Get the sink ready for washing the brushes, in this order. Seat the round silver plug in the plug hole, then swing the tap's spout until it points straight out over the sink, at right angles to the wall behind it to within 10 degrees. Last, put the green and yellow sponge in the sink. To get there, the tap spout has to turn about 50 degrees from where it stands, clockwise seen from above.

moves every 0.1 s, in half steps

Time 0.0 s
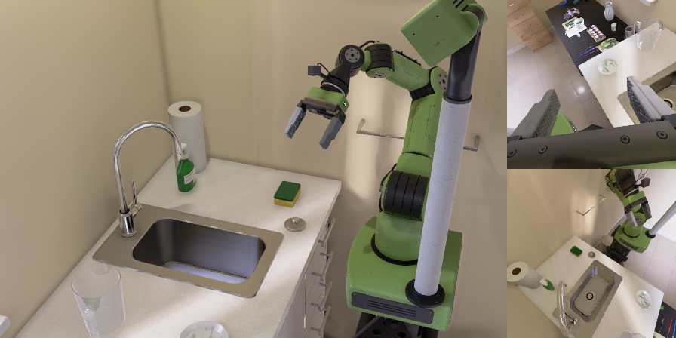C534 R521694566449556434425508565094e606687618

R502498499
R502504499
R501516497e500518500
R501532497e500534500
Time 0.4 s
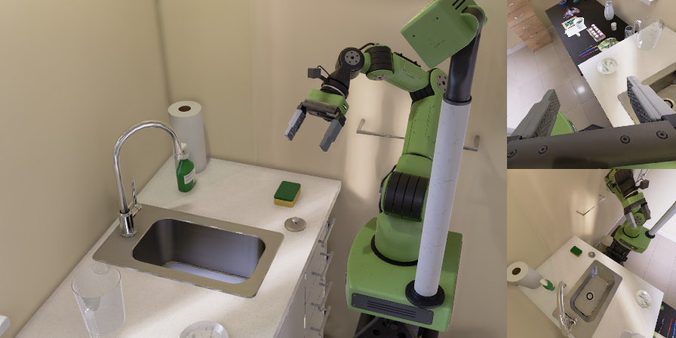C534 R521697566449556434425508565094e606688618

R500548500e500548500
R500548500e500548500
R502546499e500546500
R502538499e500542500
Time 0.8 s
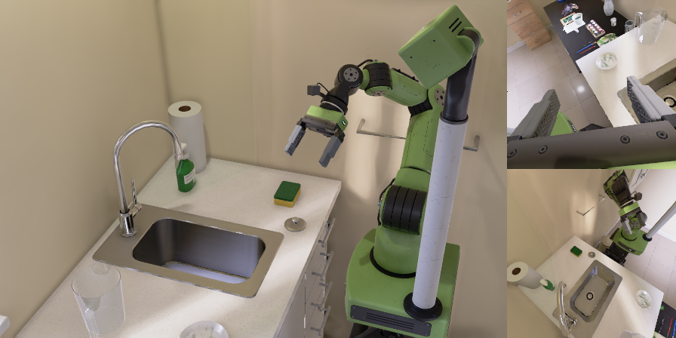C534 R521707566449556434425508565094e607699618

R501536497e500540500
R501534497e499538498
R501522497e497530497
hold
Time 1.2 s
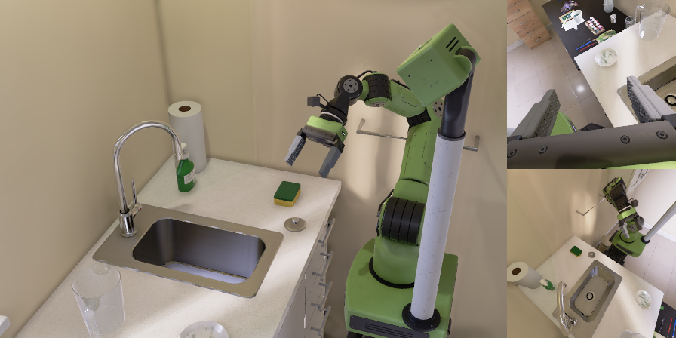C534 R521714566449556434425508565094e606707618

R500498500
hold
hold
hold
hold
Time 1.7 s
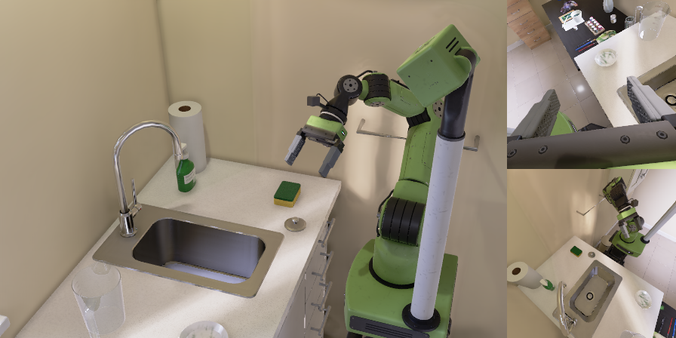C534 R521714566449556434425508565094e606707618

R502498499503502501500
R501494502503504503500
R499492504505508502500
R501488508510512503500e527474473
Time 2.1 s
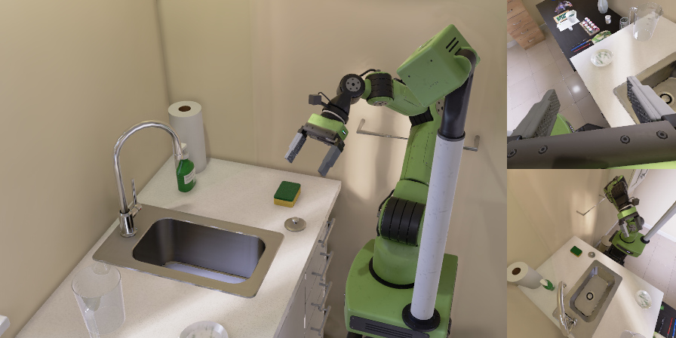C534 R521713567446557439428505569094e608706617

R501486508515516505500e535466462
R500484511517518507500e539462454
R496482512517522507500e540456445
R495482515521524505500e539452437
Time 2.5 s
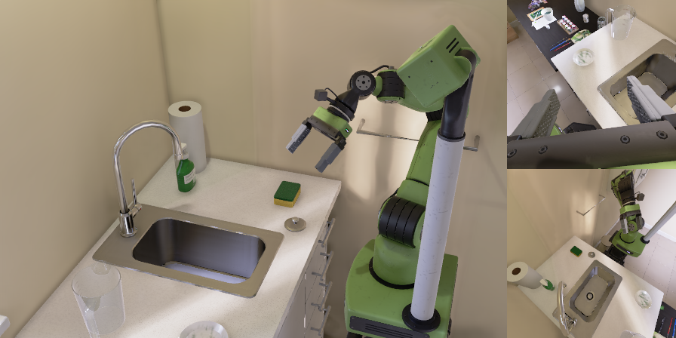C534 R520709570435561455439492579094e616697607

R493484515524526506500e535448426
R489486517525526504500e531446414
R485490518526528501500e519442406
R481496518527528499500e506442400
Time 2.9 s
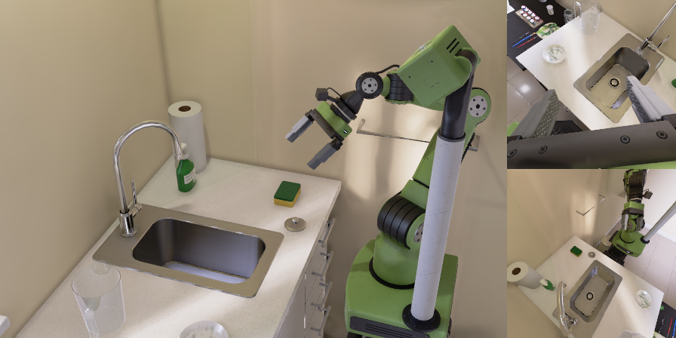C534 R517707574427566482456475586094e622685588

R478506521526528497500e495442398
R473516527525528493500e478446397
R472526534522528490500e462448401
R470538541519526489500e445454407
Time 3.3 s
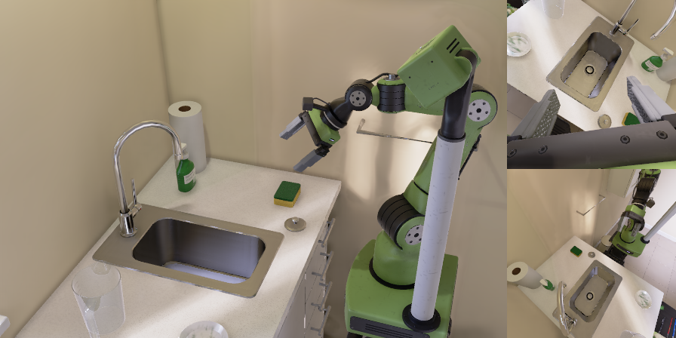C534 R512711580431571509472461588094e617673566

R470548547516524486500e430458419
R474560552511524483500e417464434
R481570558507526483500e409472454
R487580564502524482500e404478471
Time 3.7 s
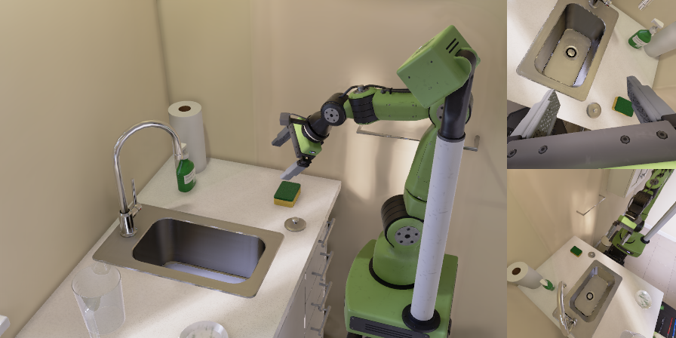C534 R506723590442577525482458589094e600665552

R496588565496524482500e403486491
R507592566490524484500e405492509
R517596564487524488500
R524594559486524490500
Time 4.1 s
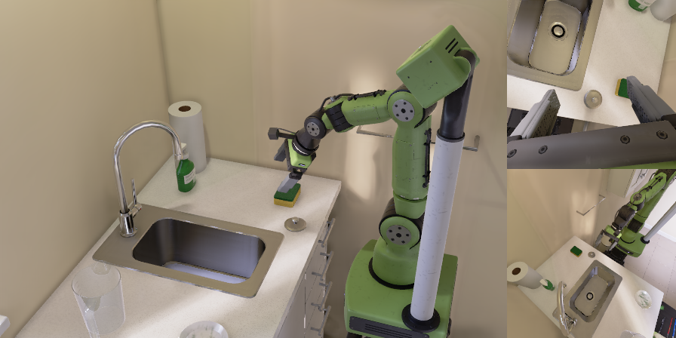C534 R507747605458586529495466594094e579663553

R529592551482524492500
R533588545481524494500e445514558
R535582538480522497500e460518566
R538574533479522501500e471520568
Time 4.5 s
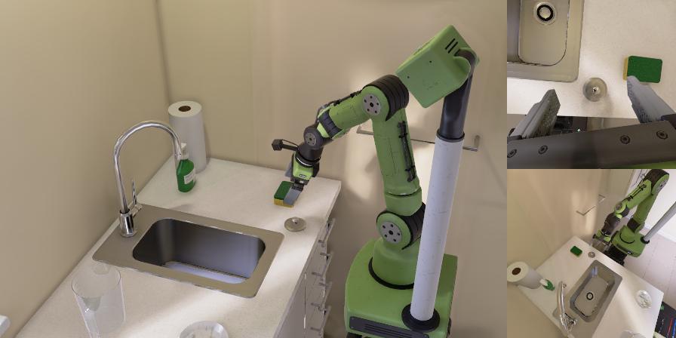C534 R514766614466592522511481598094e566666566

R536566523480520503500e480520563
R534558517482520502500e487520558
R530548513484518502500e493520551
R524538508486516503500e499516543
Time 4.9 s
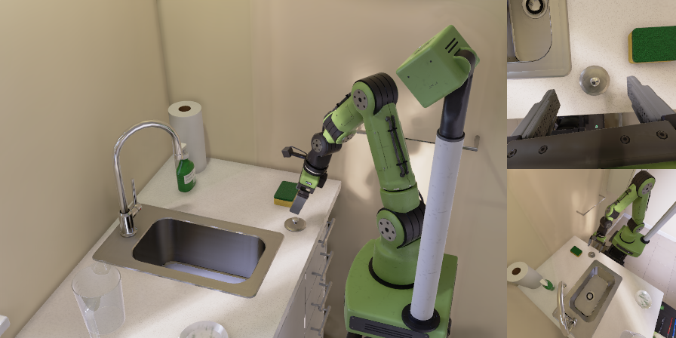C534 R520778618467593514525494597094e563670578

R519530506491512503500e500514536
R515522505492510503500
R511514502494506502500
hold
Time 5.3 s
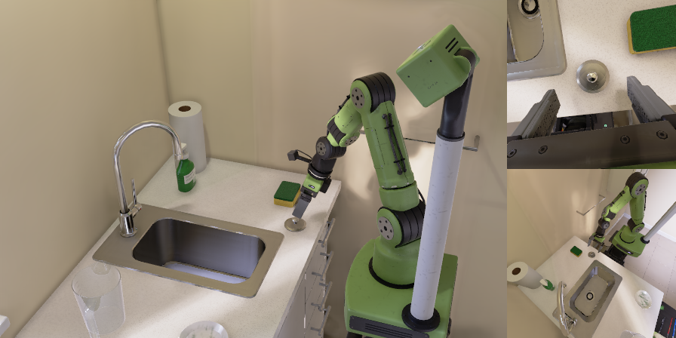C534 R523783619466594511531500595094e563673585

hold
R502498499
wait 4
R504496499
hold
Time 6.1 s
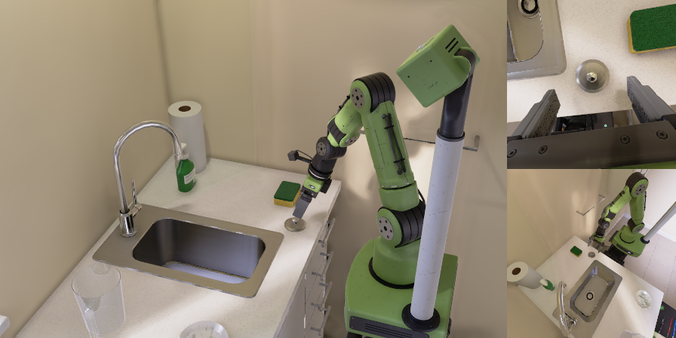C534 R523783619466594511531500595094e563673585

hold
hold
R494516502500502500460
R487536505500502500460
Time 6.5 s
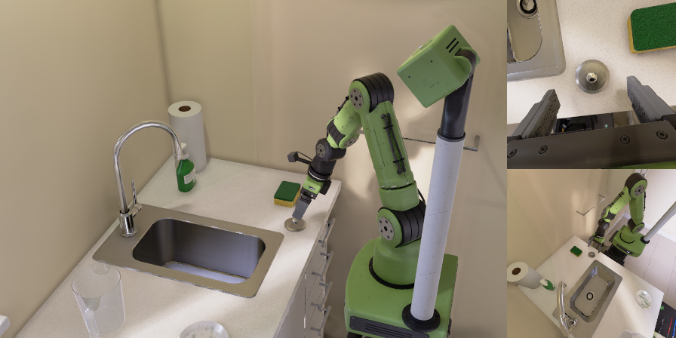C534 R523784619466594511531500595094e562674586

R479552507500500500460
R477558508
R479552507501500502473
R487536505
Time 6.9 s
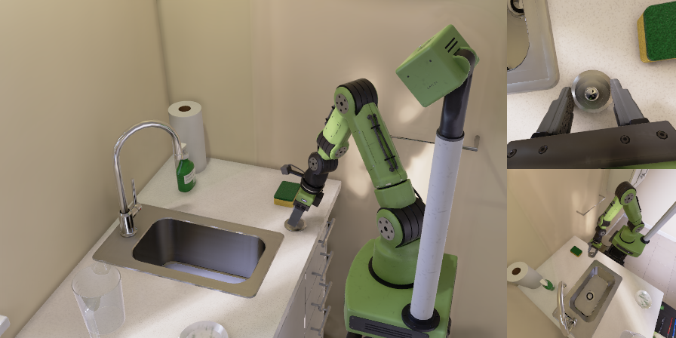C534 R517797621466593511531500595052e555682595

R494516502
hold
R502498499
hold
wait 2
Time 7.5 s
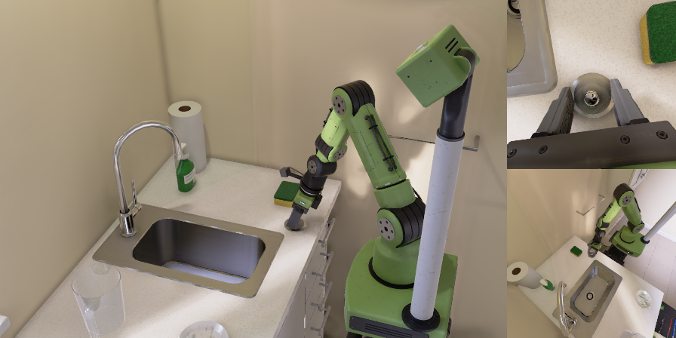C534 R517799621466593511532500595052e553684597

R501498497500500500460
R504498499500500500460
R502498499500500500460
hold
R502498499500500500462
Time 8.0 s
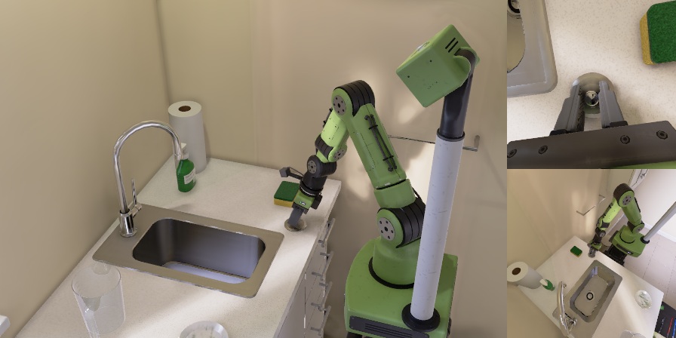C534 R517799621466593511532500595024e553684597

hold
hold
hold
R497486497
R489466493
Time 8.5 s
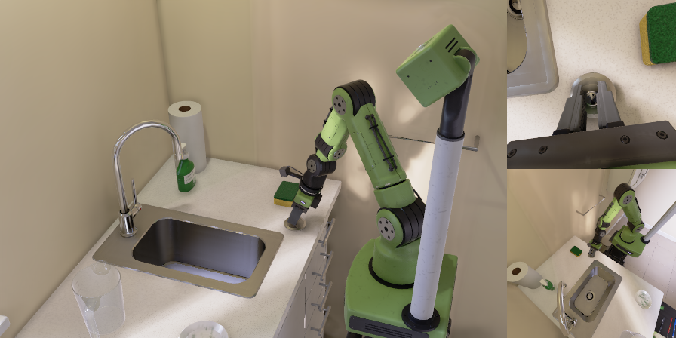C534 R516797621466593511532500595019e553683596

R474448488500498500500
R456434480
R436440470500496500500
R417462460500492500500
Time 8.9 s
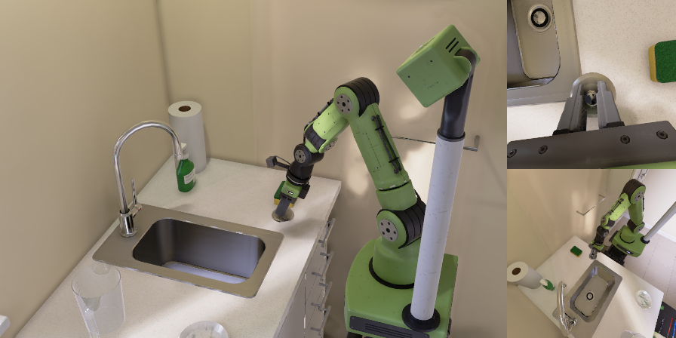C534 R505785616466593510529500596019e553677586

R403482456500488500500
R398494454500488500500
R400500453501488502500
R402502453501488502500
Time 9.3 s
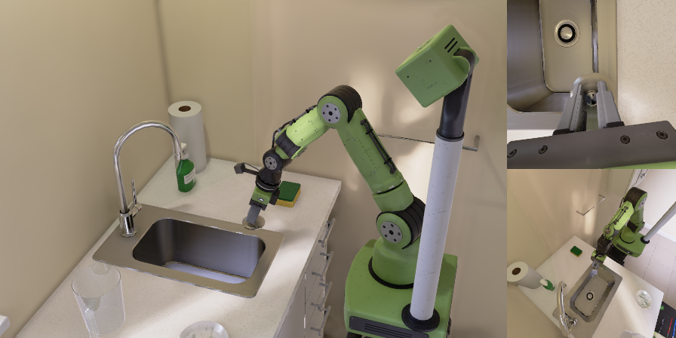C534 R482785606465594507520500598019e543680582

R403508454501488502500
R405520456501488502500
R416544462500490500500
R432568471500494500500
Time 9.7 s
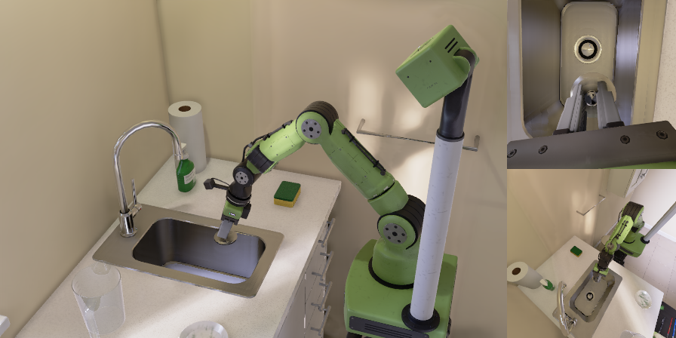C534 R463792597465594504512500599019e530690581

R451588482501496502500
R471600491
R485604499
R490600502
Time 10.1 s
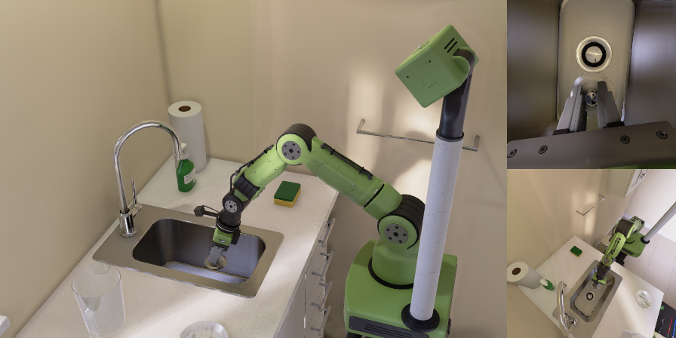C534 R456814595465594504511500599019e518706583

R492584503
R496564501
R498538501
R503514501
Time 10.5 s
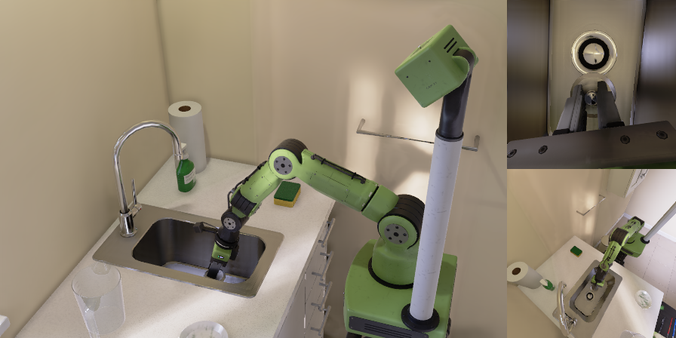C534 R454826595465593504511500599019e513718585

hold
hold
hold
hold
R487504505
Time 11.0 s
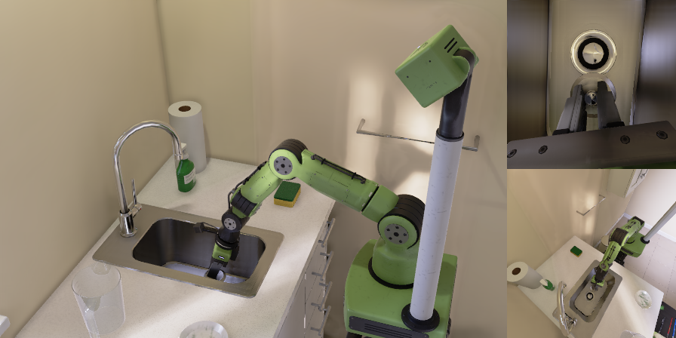C534 R454826595465593504511500599019e513718585

R467512510
R449520512
R442524515
R444534516
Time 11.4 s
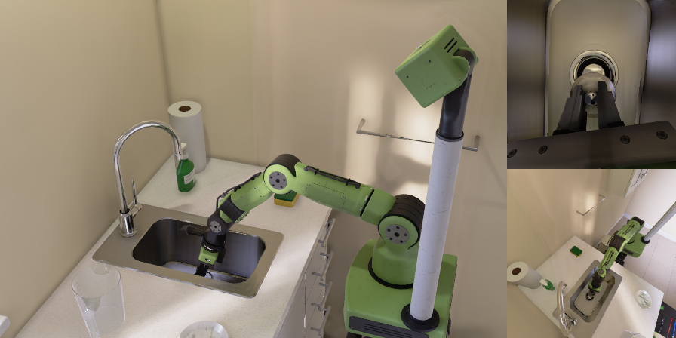C534 R443832598465594504511500599019e509729584

R454540513
R473538508e494576502
R491534503
R501526504
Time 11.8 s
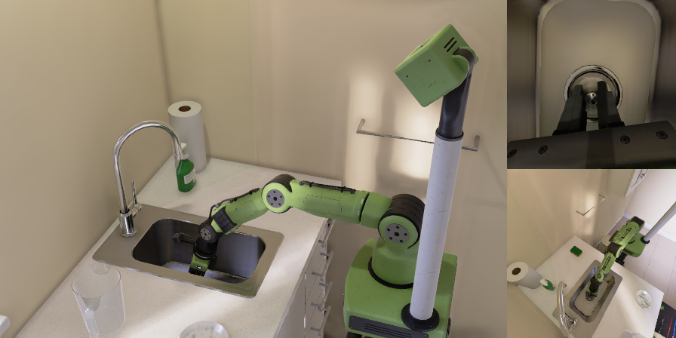C534 R437841599465594504511500599019e508745583

R502520499
R502516499
R502522499
hold
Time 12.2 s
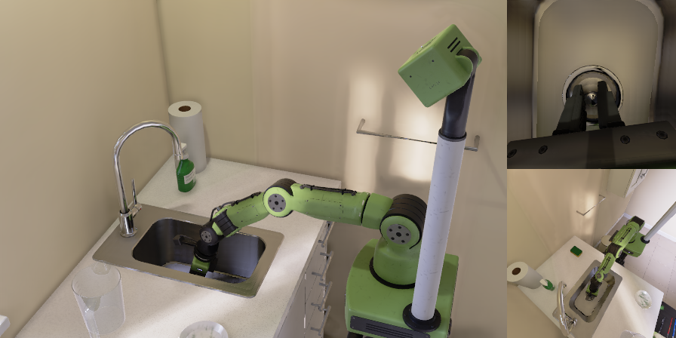C534 R437842599464593505512500599020e508748583

hold
R504508499
R504502499
R504500499
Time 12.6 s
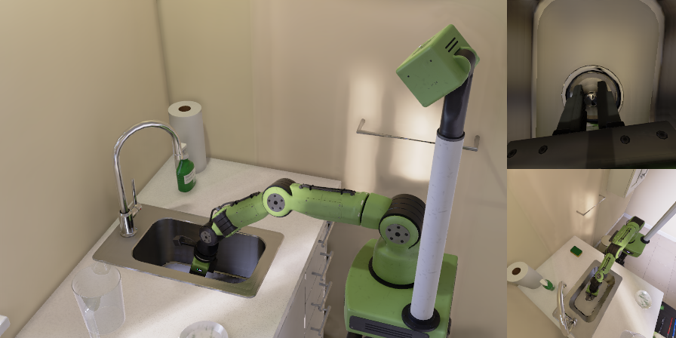C534 R437842599464593505512500599019e508748583

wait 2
R504500499500498500540
R504500499500498500540
R504500499500500500540
R504500499500500500540
R504500499498500501536
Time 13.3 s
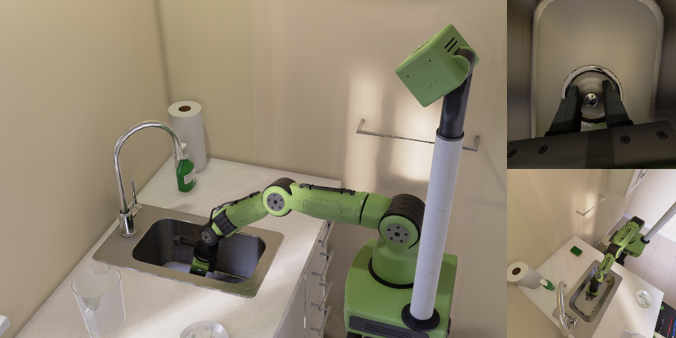C534 R437842600464593505511499599038e508747583

hold
hold
hold
R505488496
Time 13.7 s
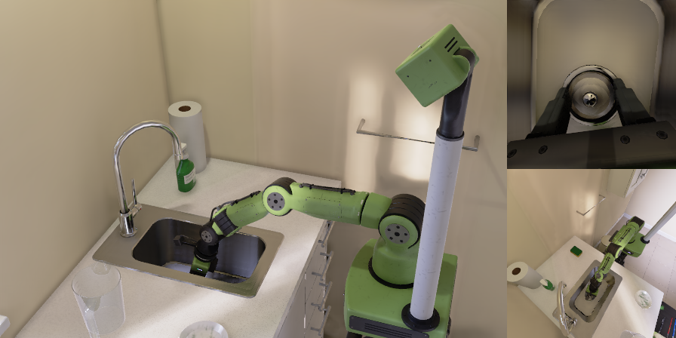C534 R437842600464593504511500599060e508747584

R511470494
R519442493501500504500
R529420492499498504500
R531404493499498504500
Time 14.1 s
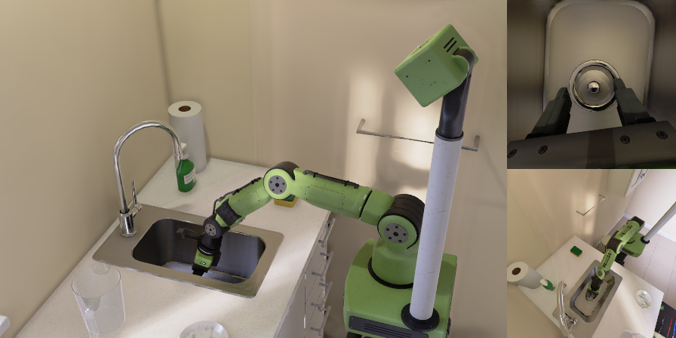C534 R441832598462592504511500599060e510733586

R531396493500498506500
R530392495501498508500
R527392505500498511500
R523392517500498513500e551416505
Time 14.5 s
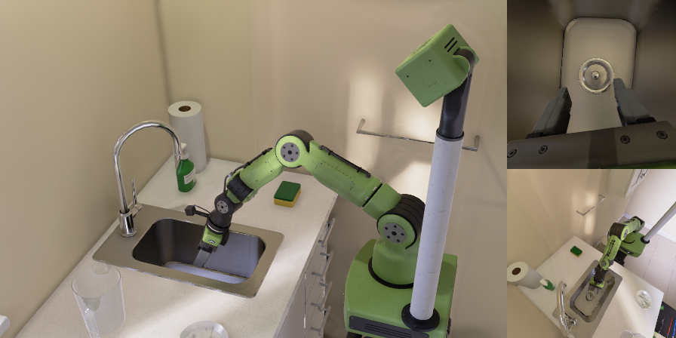C534 R446812597457590504509500600060e519711589

R517392530499498515500e554426508
R511394541500498517500
R506396553501496521500
R504404558500494523500
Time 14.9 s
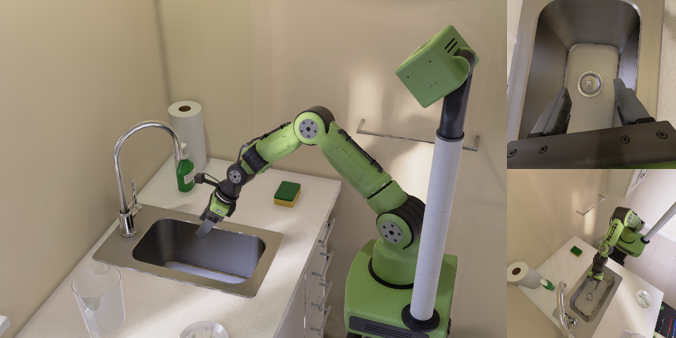C534 R449789604446584504508500600060e531696592

R500404564500496523500
R499404566500496523500
R498406565501496525500
R498406565501496525500
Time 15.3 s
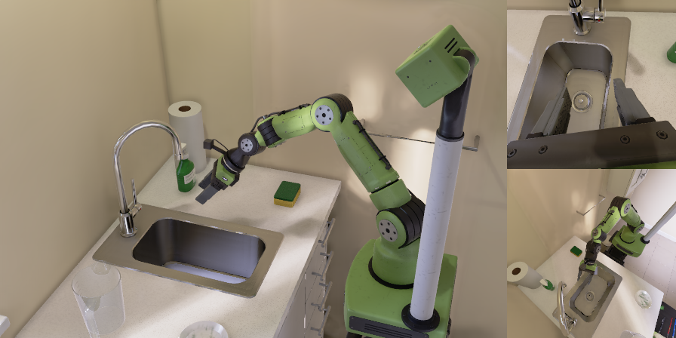C534 R449769618432574502504501600060e542691597

R500406564501496525500
R498406565501496525500
R492408565501494525500
R471430560502496523500
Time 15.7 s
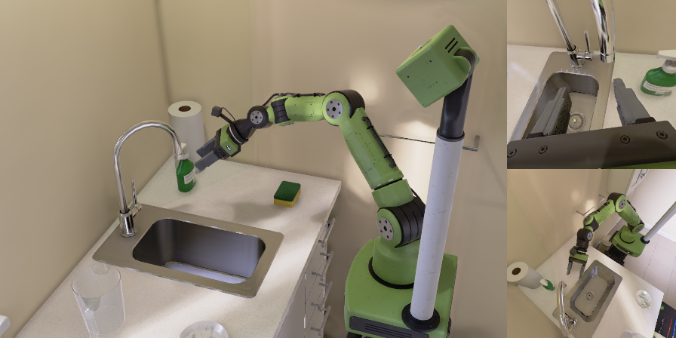C534 R447746634419558500500501600060e549693604

R440464547500498519500
R425498527500498513500
R431518510
R446524498
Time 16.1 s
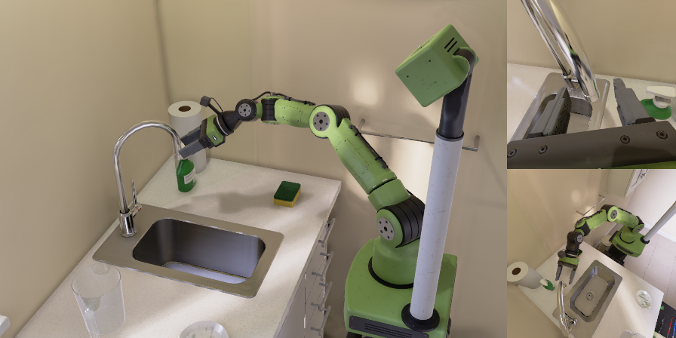C534 R434744641414550498498500600060e540707609

R460522495
R475514496
R489506498
hold
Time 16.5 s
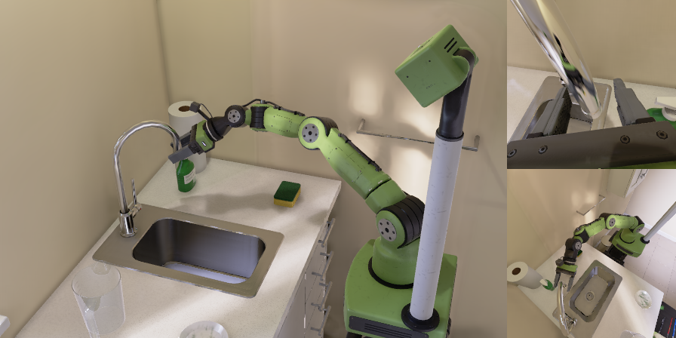C534 R427748641414550499498500600060e533714608

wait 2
R504498499500500500460
R504498499500500500460
R502496499500500500460
hold
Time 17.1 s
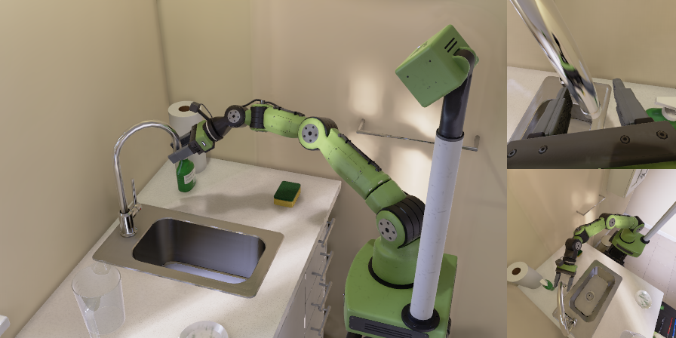C534 R427748641414550499499500600051e533714608

R501498497500500500461
hold
hold
hold
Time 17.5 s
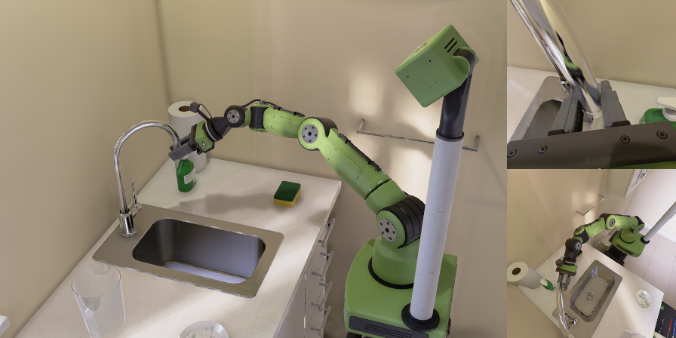C534 R427748641414550499499500600027e533714608

R509496490
R518496472
R527494452
R532494435
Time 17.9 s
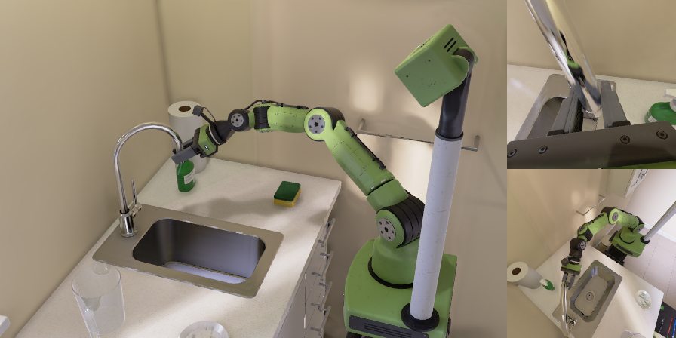C534 R430748636413550500499500600028e537706606

R529494428
R524492425
R518490426e509454465
R511490424
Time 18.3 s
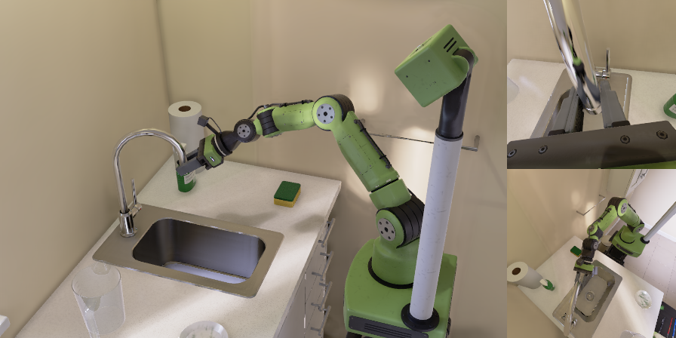C534 R435748619414551499499500600026e542694600

R504490424501498502490
R497490422
R491490433500500500494
R488492443
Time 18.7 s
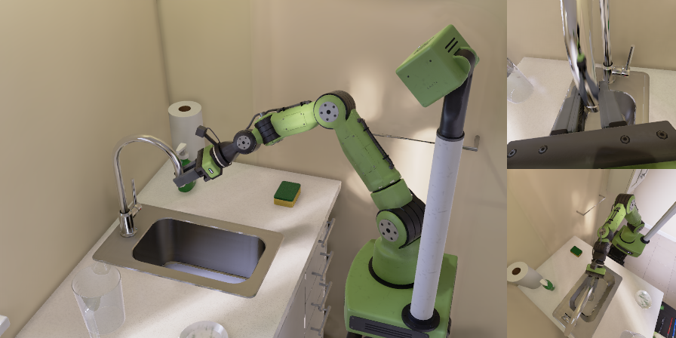C534 R435747605414550499499500600023e542687592

R490492461
hold
R503492497
hold
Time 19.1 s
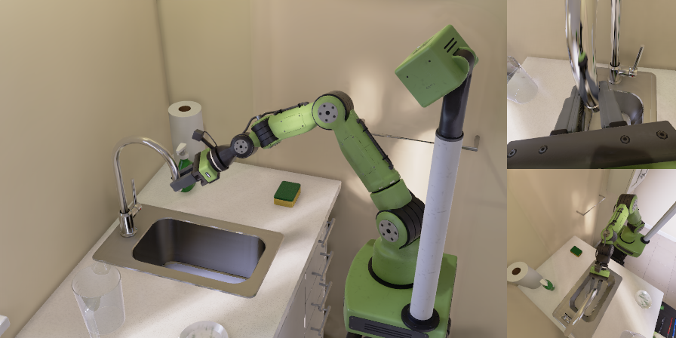C534 R433747600414551499499500600023e541686590

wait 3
R504494501501500502540
R505494502501500502540
R507492502501500502540
R509490501500500500540
R521486499500500500540
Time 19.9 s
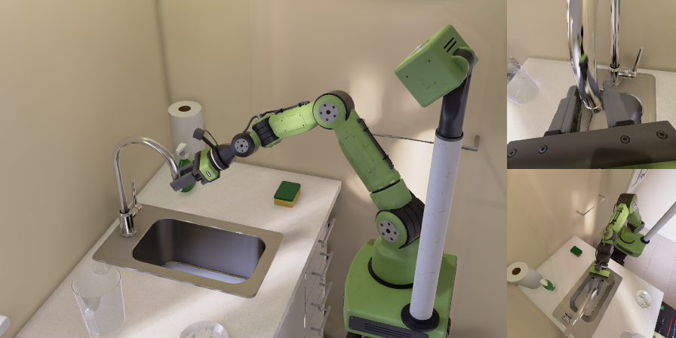C534 R433746600413550499499500600033e541686590

R532486501500500500540
R549476501500500500532
R567466503501498497500
R583474512505492492500
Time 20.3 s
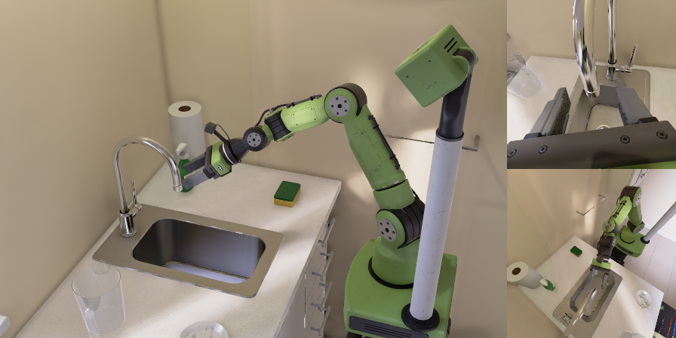C534 R443740601414550499498499600065e550679588

R589490523511486483500
R577510532515480477500
R560526536516478475500
R550534537518478472500
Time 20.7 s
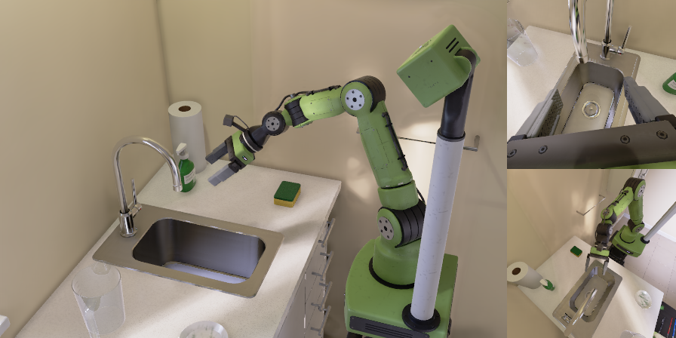C534 R459742607422563494485490598086e558676587

R550536537518478472500
R550534537518478474500
R550534537518478474500
R550534537518478474500
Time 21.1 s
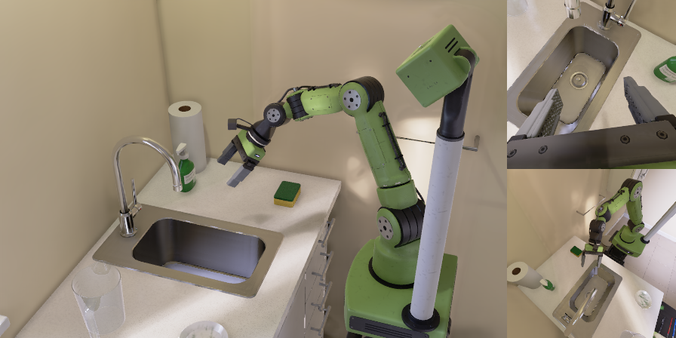C534 R468749614435576493469482593086e557678590

R547534536516478475500
R547532536516478475500
R550532537518478474500
R550532539518478474500
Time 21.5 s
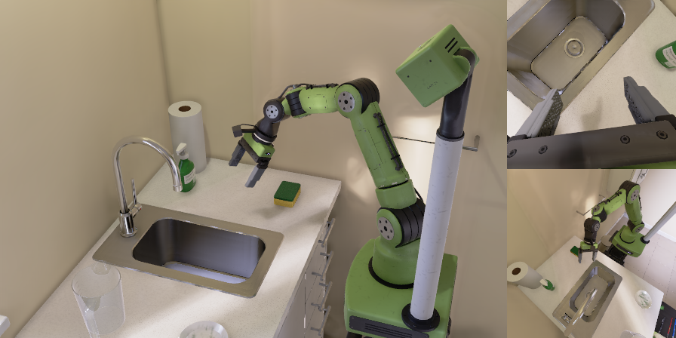C534 R480758623454589494447478582086e555680591

R548532538518478474500
R548530540518480474500
R548530540518480474500
R548530540518478474500
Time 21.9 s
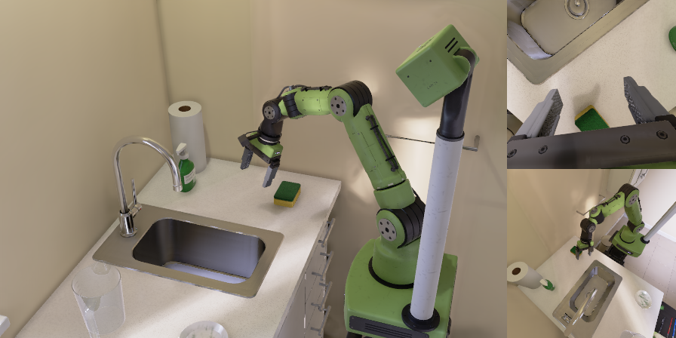C534 R490765632473596501431480569086e550682591

R548530540518478474500
R548528540518478474500
R548528540520480474500
R548528540521480475500
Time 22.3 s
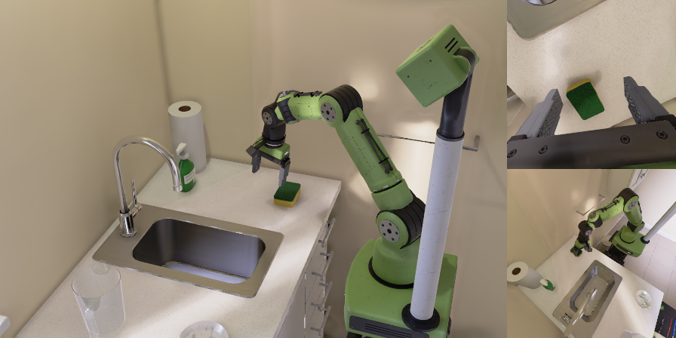C534 R500772641491599511417486554086e544684590

R548528540519478476500
R546526539517480477500
R543524537517482477500
R536520529514484480500
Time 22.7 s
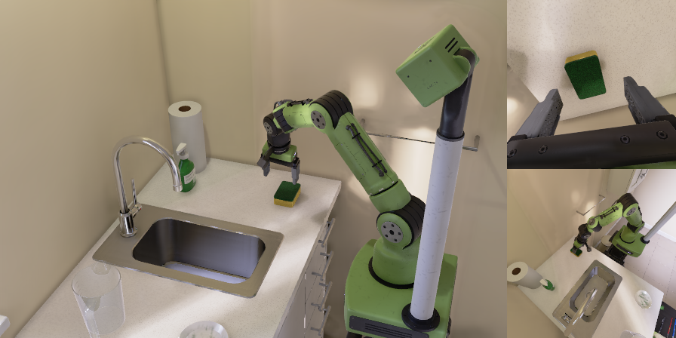C534 R509777649504597522409494541086e538688589

R527512522510488486500
R515506512506494494500
hold
hold
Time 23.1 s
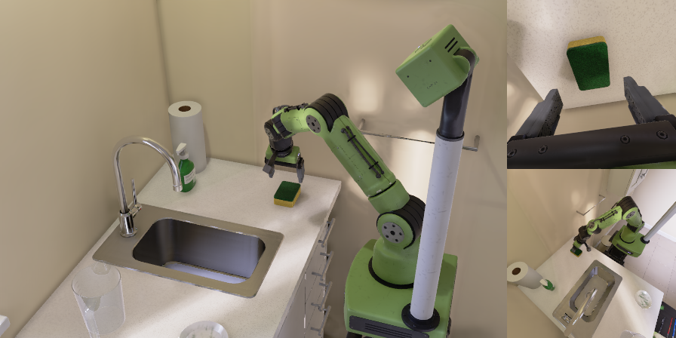C534 R513780653510595529406500534086e536689589

hold
R503512503
R505528509
R507544512
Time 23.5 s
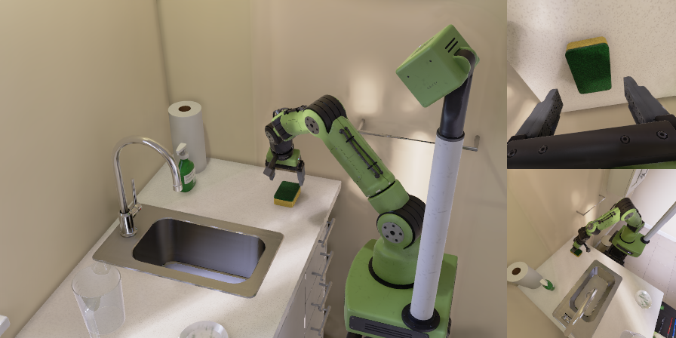C534 R514785654510595529406500534086e535691590

R506554517500500500500
R506558517
R508556516
R507544512
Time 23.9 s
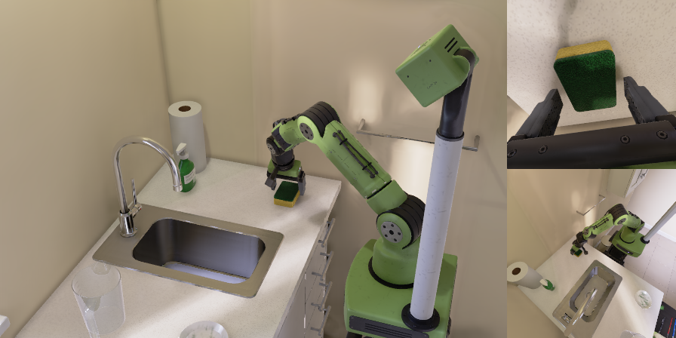C534 R515797658511595529406500534086e532699596

R505530509
R503514503
hold
R502498499
hold
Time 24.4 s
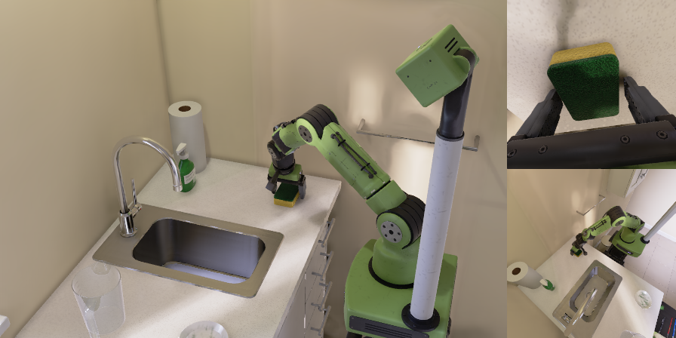C534 R515800659511595529406500534086e532702598

R502498499500502500469
hold
R502498499500500500500
hold
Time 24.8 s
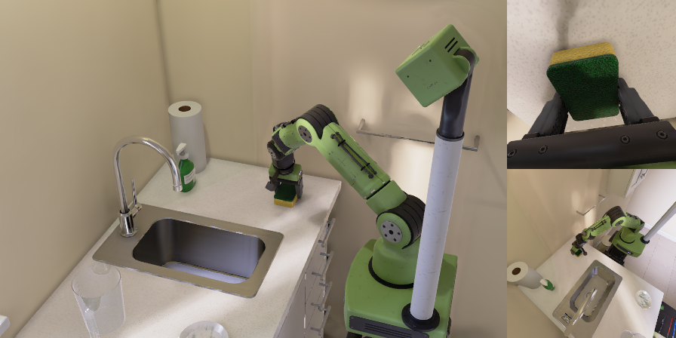C534 R515800659511595529406500535060e532702598

hold
hold
R501494497
R497478492
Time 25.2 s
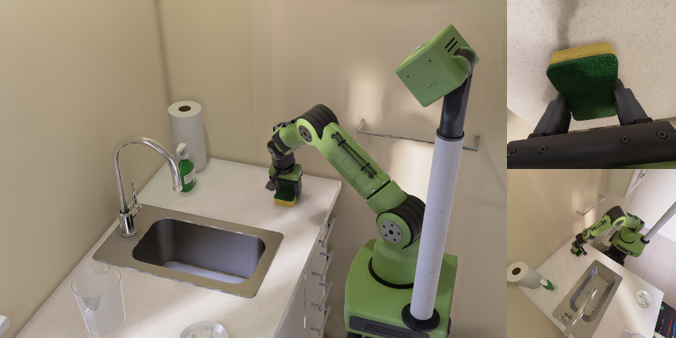C534 R515800658511595529406500535057e532702598

R491458488
R483438476
R473430461498500501500
R455444440496500501500
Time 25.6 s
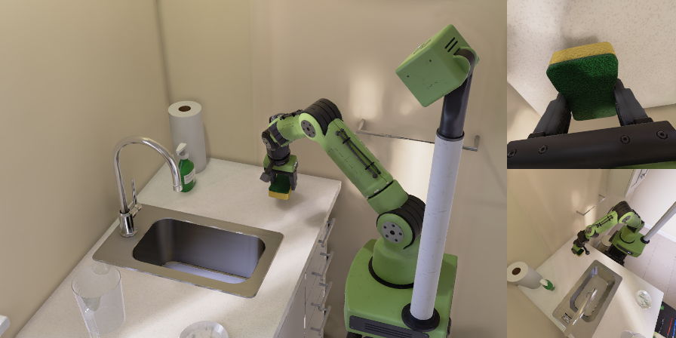C534 R510787652510595528406500535057e533694592

R440468424494500502500
R434488418492500503500
R433496416492500503500
R434498413492500503500
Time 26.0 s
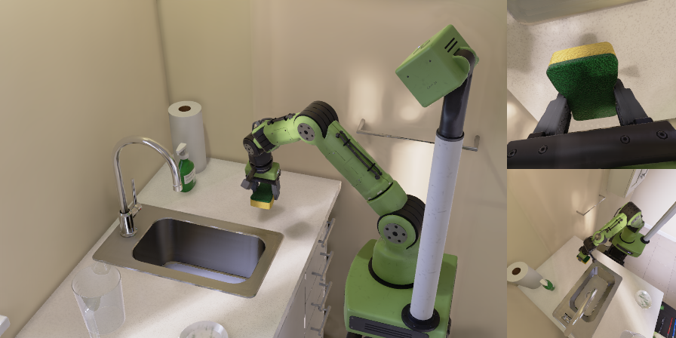C534 R495785634508597523406500535057e530691583

R434498413492500503500
R433498414492500503500
R433500416492500503500
R435506415492498503500
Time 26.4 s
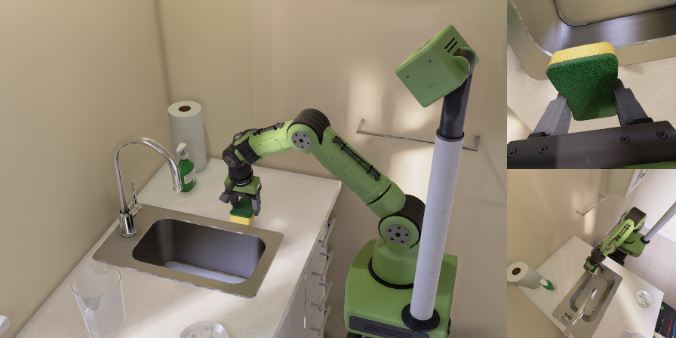C534 R480785615507598518406500535057e524693577

R437514419492498503500
R444538429492500503500
R456566444494500502500
R474588465496500501500
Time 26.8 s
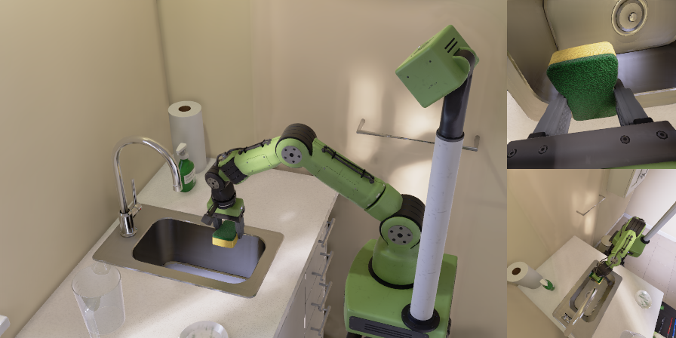C534 R469796601506599514406501534057e517701572

R489598487
R499604498499500503500
R503606503
R503604503
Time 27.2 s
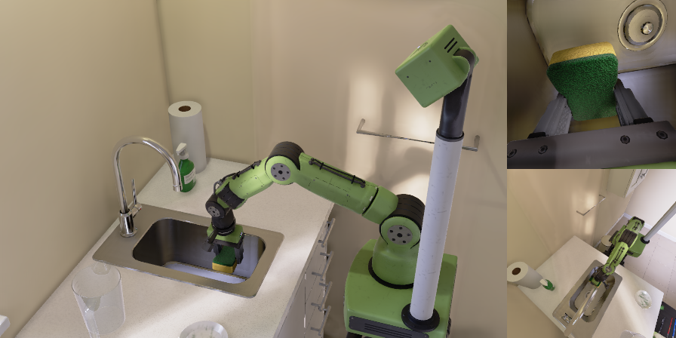C534 R468819600505599513406501534057e510715575

R503600501
R503588501
R503574503
R503556503
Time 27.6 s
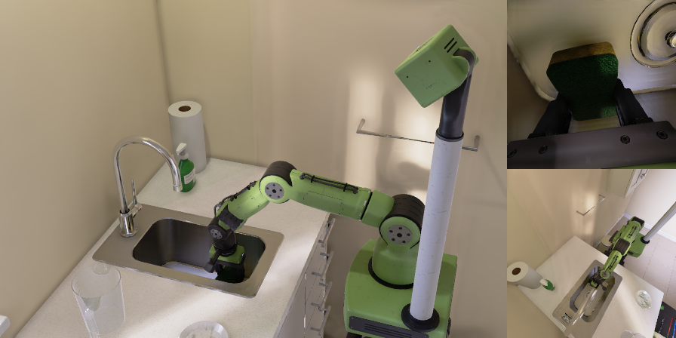C534 R468838600505599513406501534057e506730577

R503540501
R503520501
hold
hold
hold
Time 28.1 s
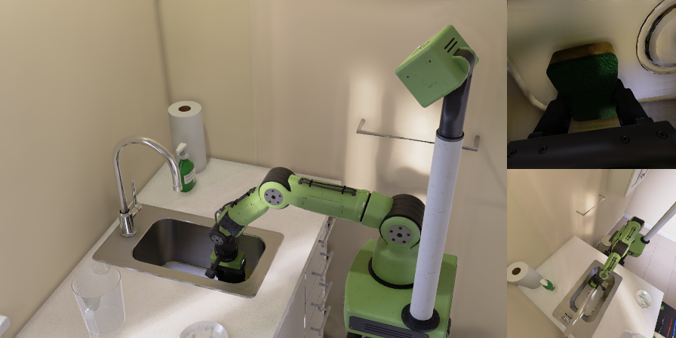C534 R468842601505599513406500534057e506735577

hold
R502498499500500500523
hold
hold
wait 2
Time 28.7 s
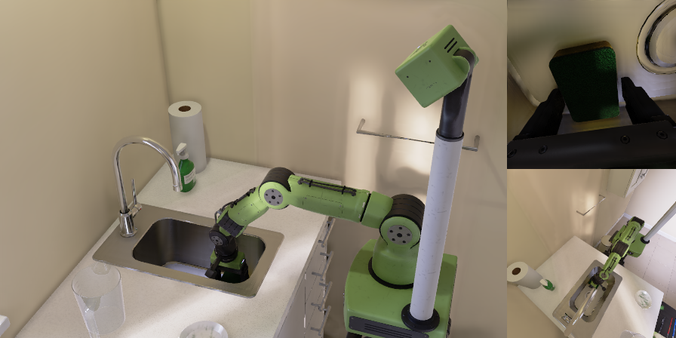C534 R468842600505599513406500534080e506735577

hold
R503486501
R503468501501500502500
R500446500e505454492
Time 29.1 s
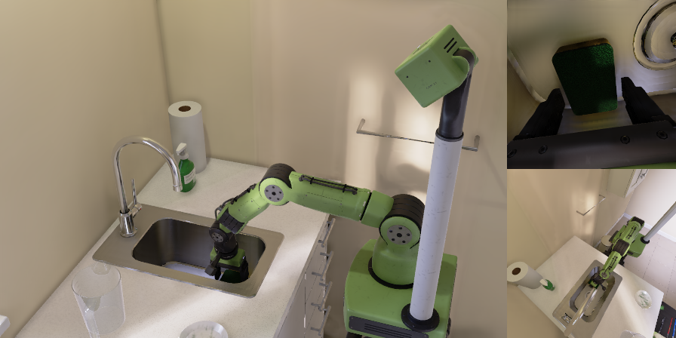C534 R468838600504599513406499534080e506733577

R500426500499500504500e507440491
R499412498499498504500
R502402499499498504500
R502398499500500506500
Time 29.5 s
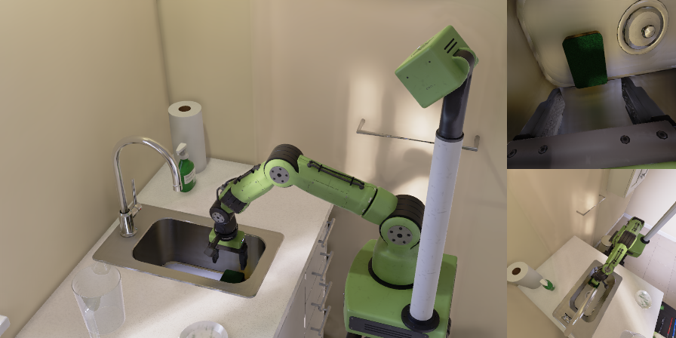C534 R468822600501599513406496533080e510717575

R502398499501500508500
R503398497500498513500
R509400495500496519500
R512406493501496525500
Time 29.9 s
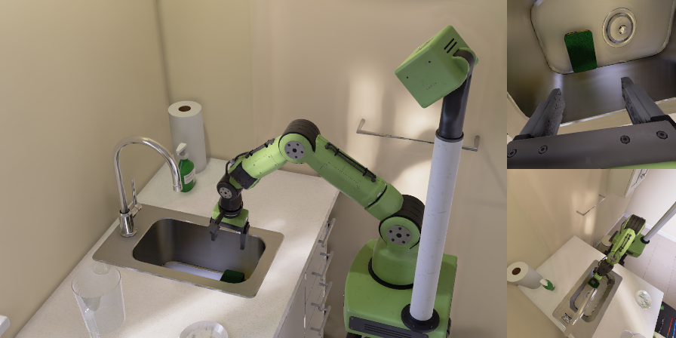C534 R469797599488598514406484532080e519698574

R514416493500496530500
R514432493501496527500
R511448494500498523500
R507466495499498515500
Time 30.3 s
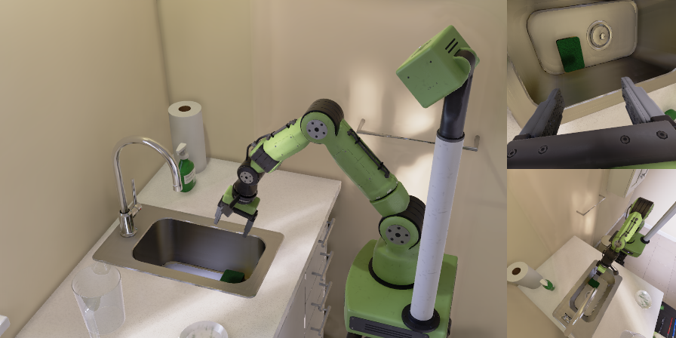C534 R471785598471594514410467530080e532684573

hold
hold
hold
hold
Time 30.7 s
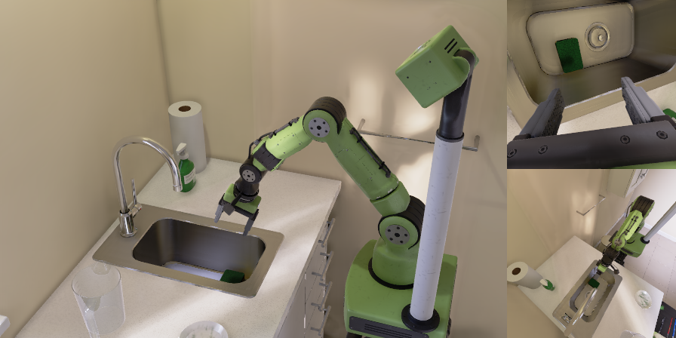C534 R471784598468594514411465529080e534683573

hold
hold
hold
hold
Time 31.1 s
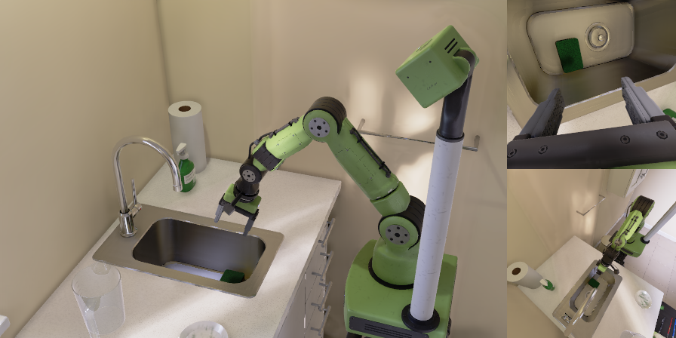C534 R471784598468594514411466529080e534683573

hold
hold
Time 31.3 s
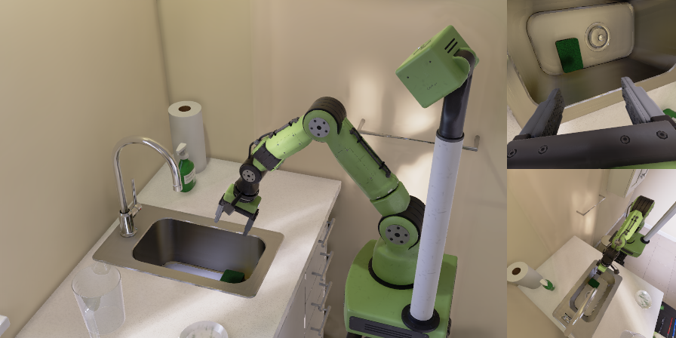C534 R471784598468594514411466529080e534683573

R503496501
done
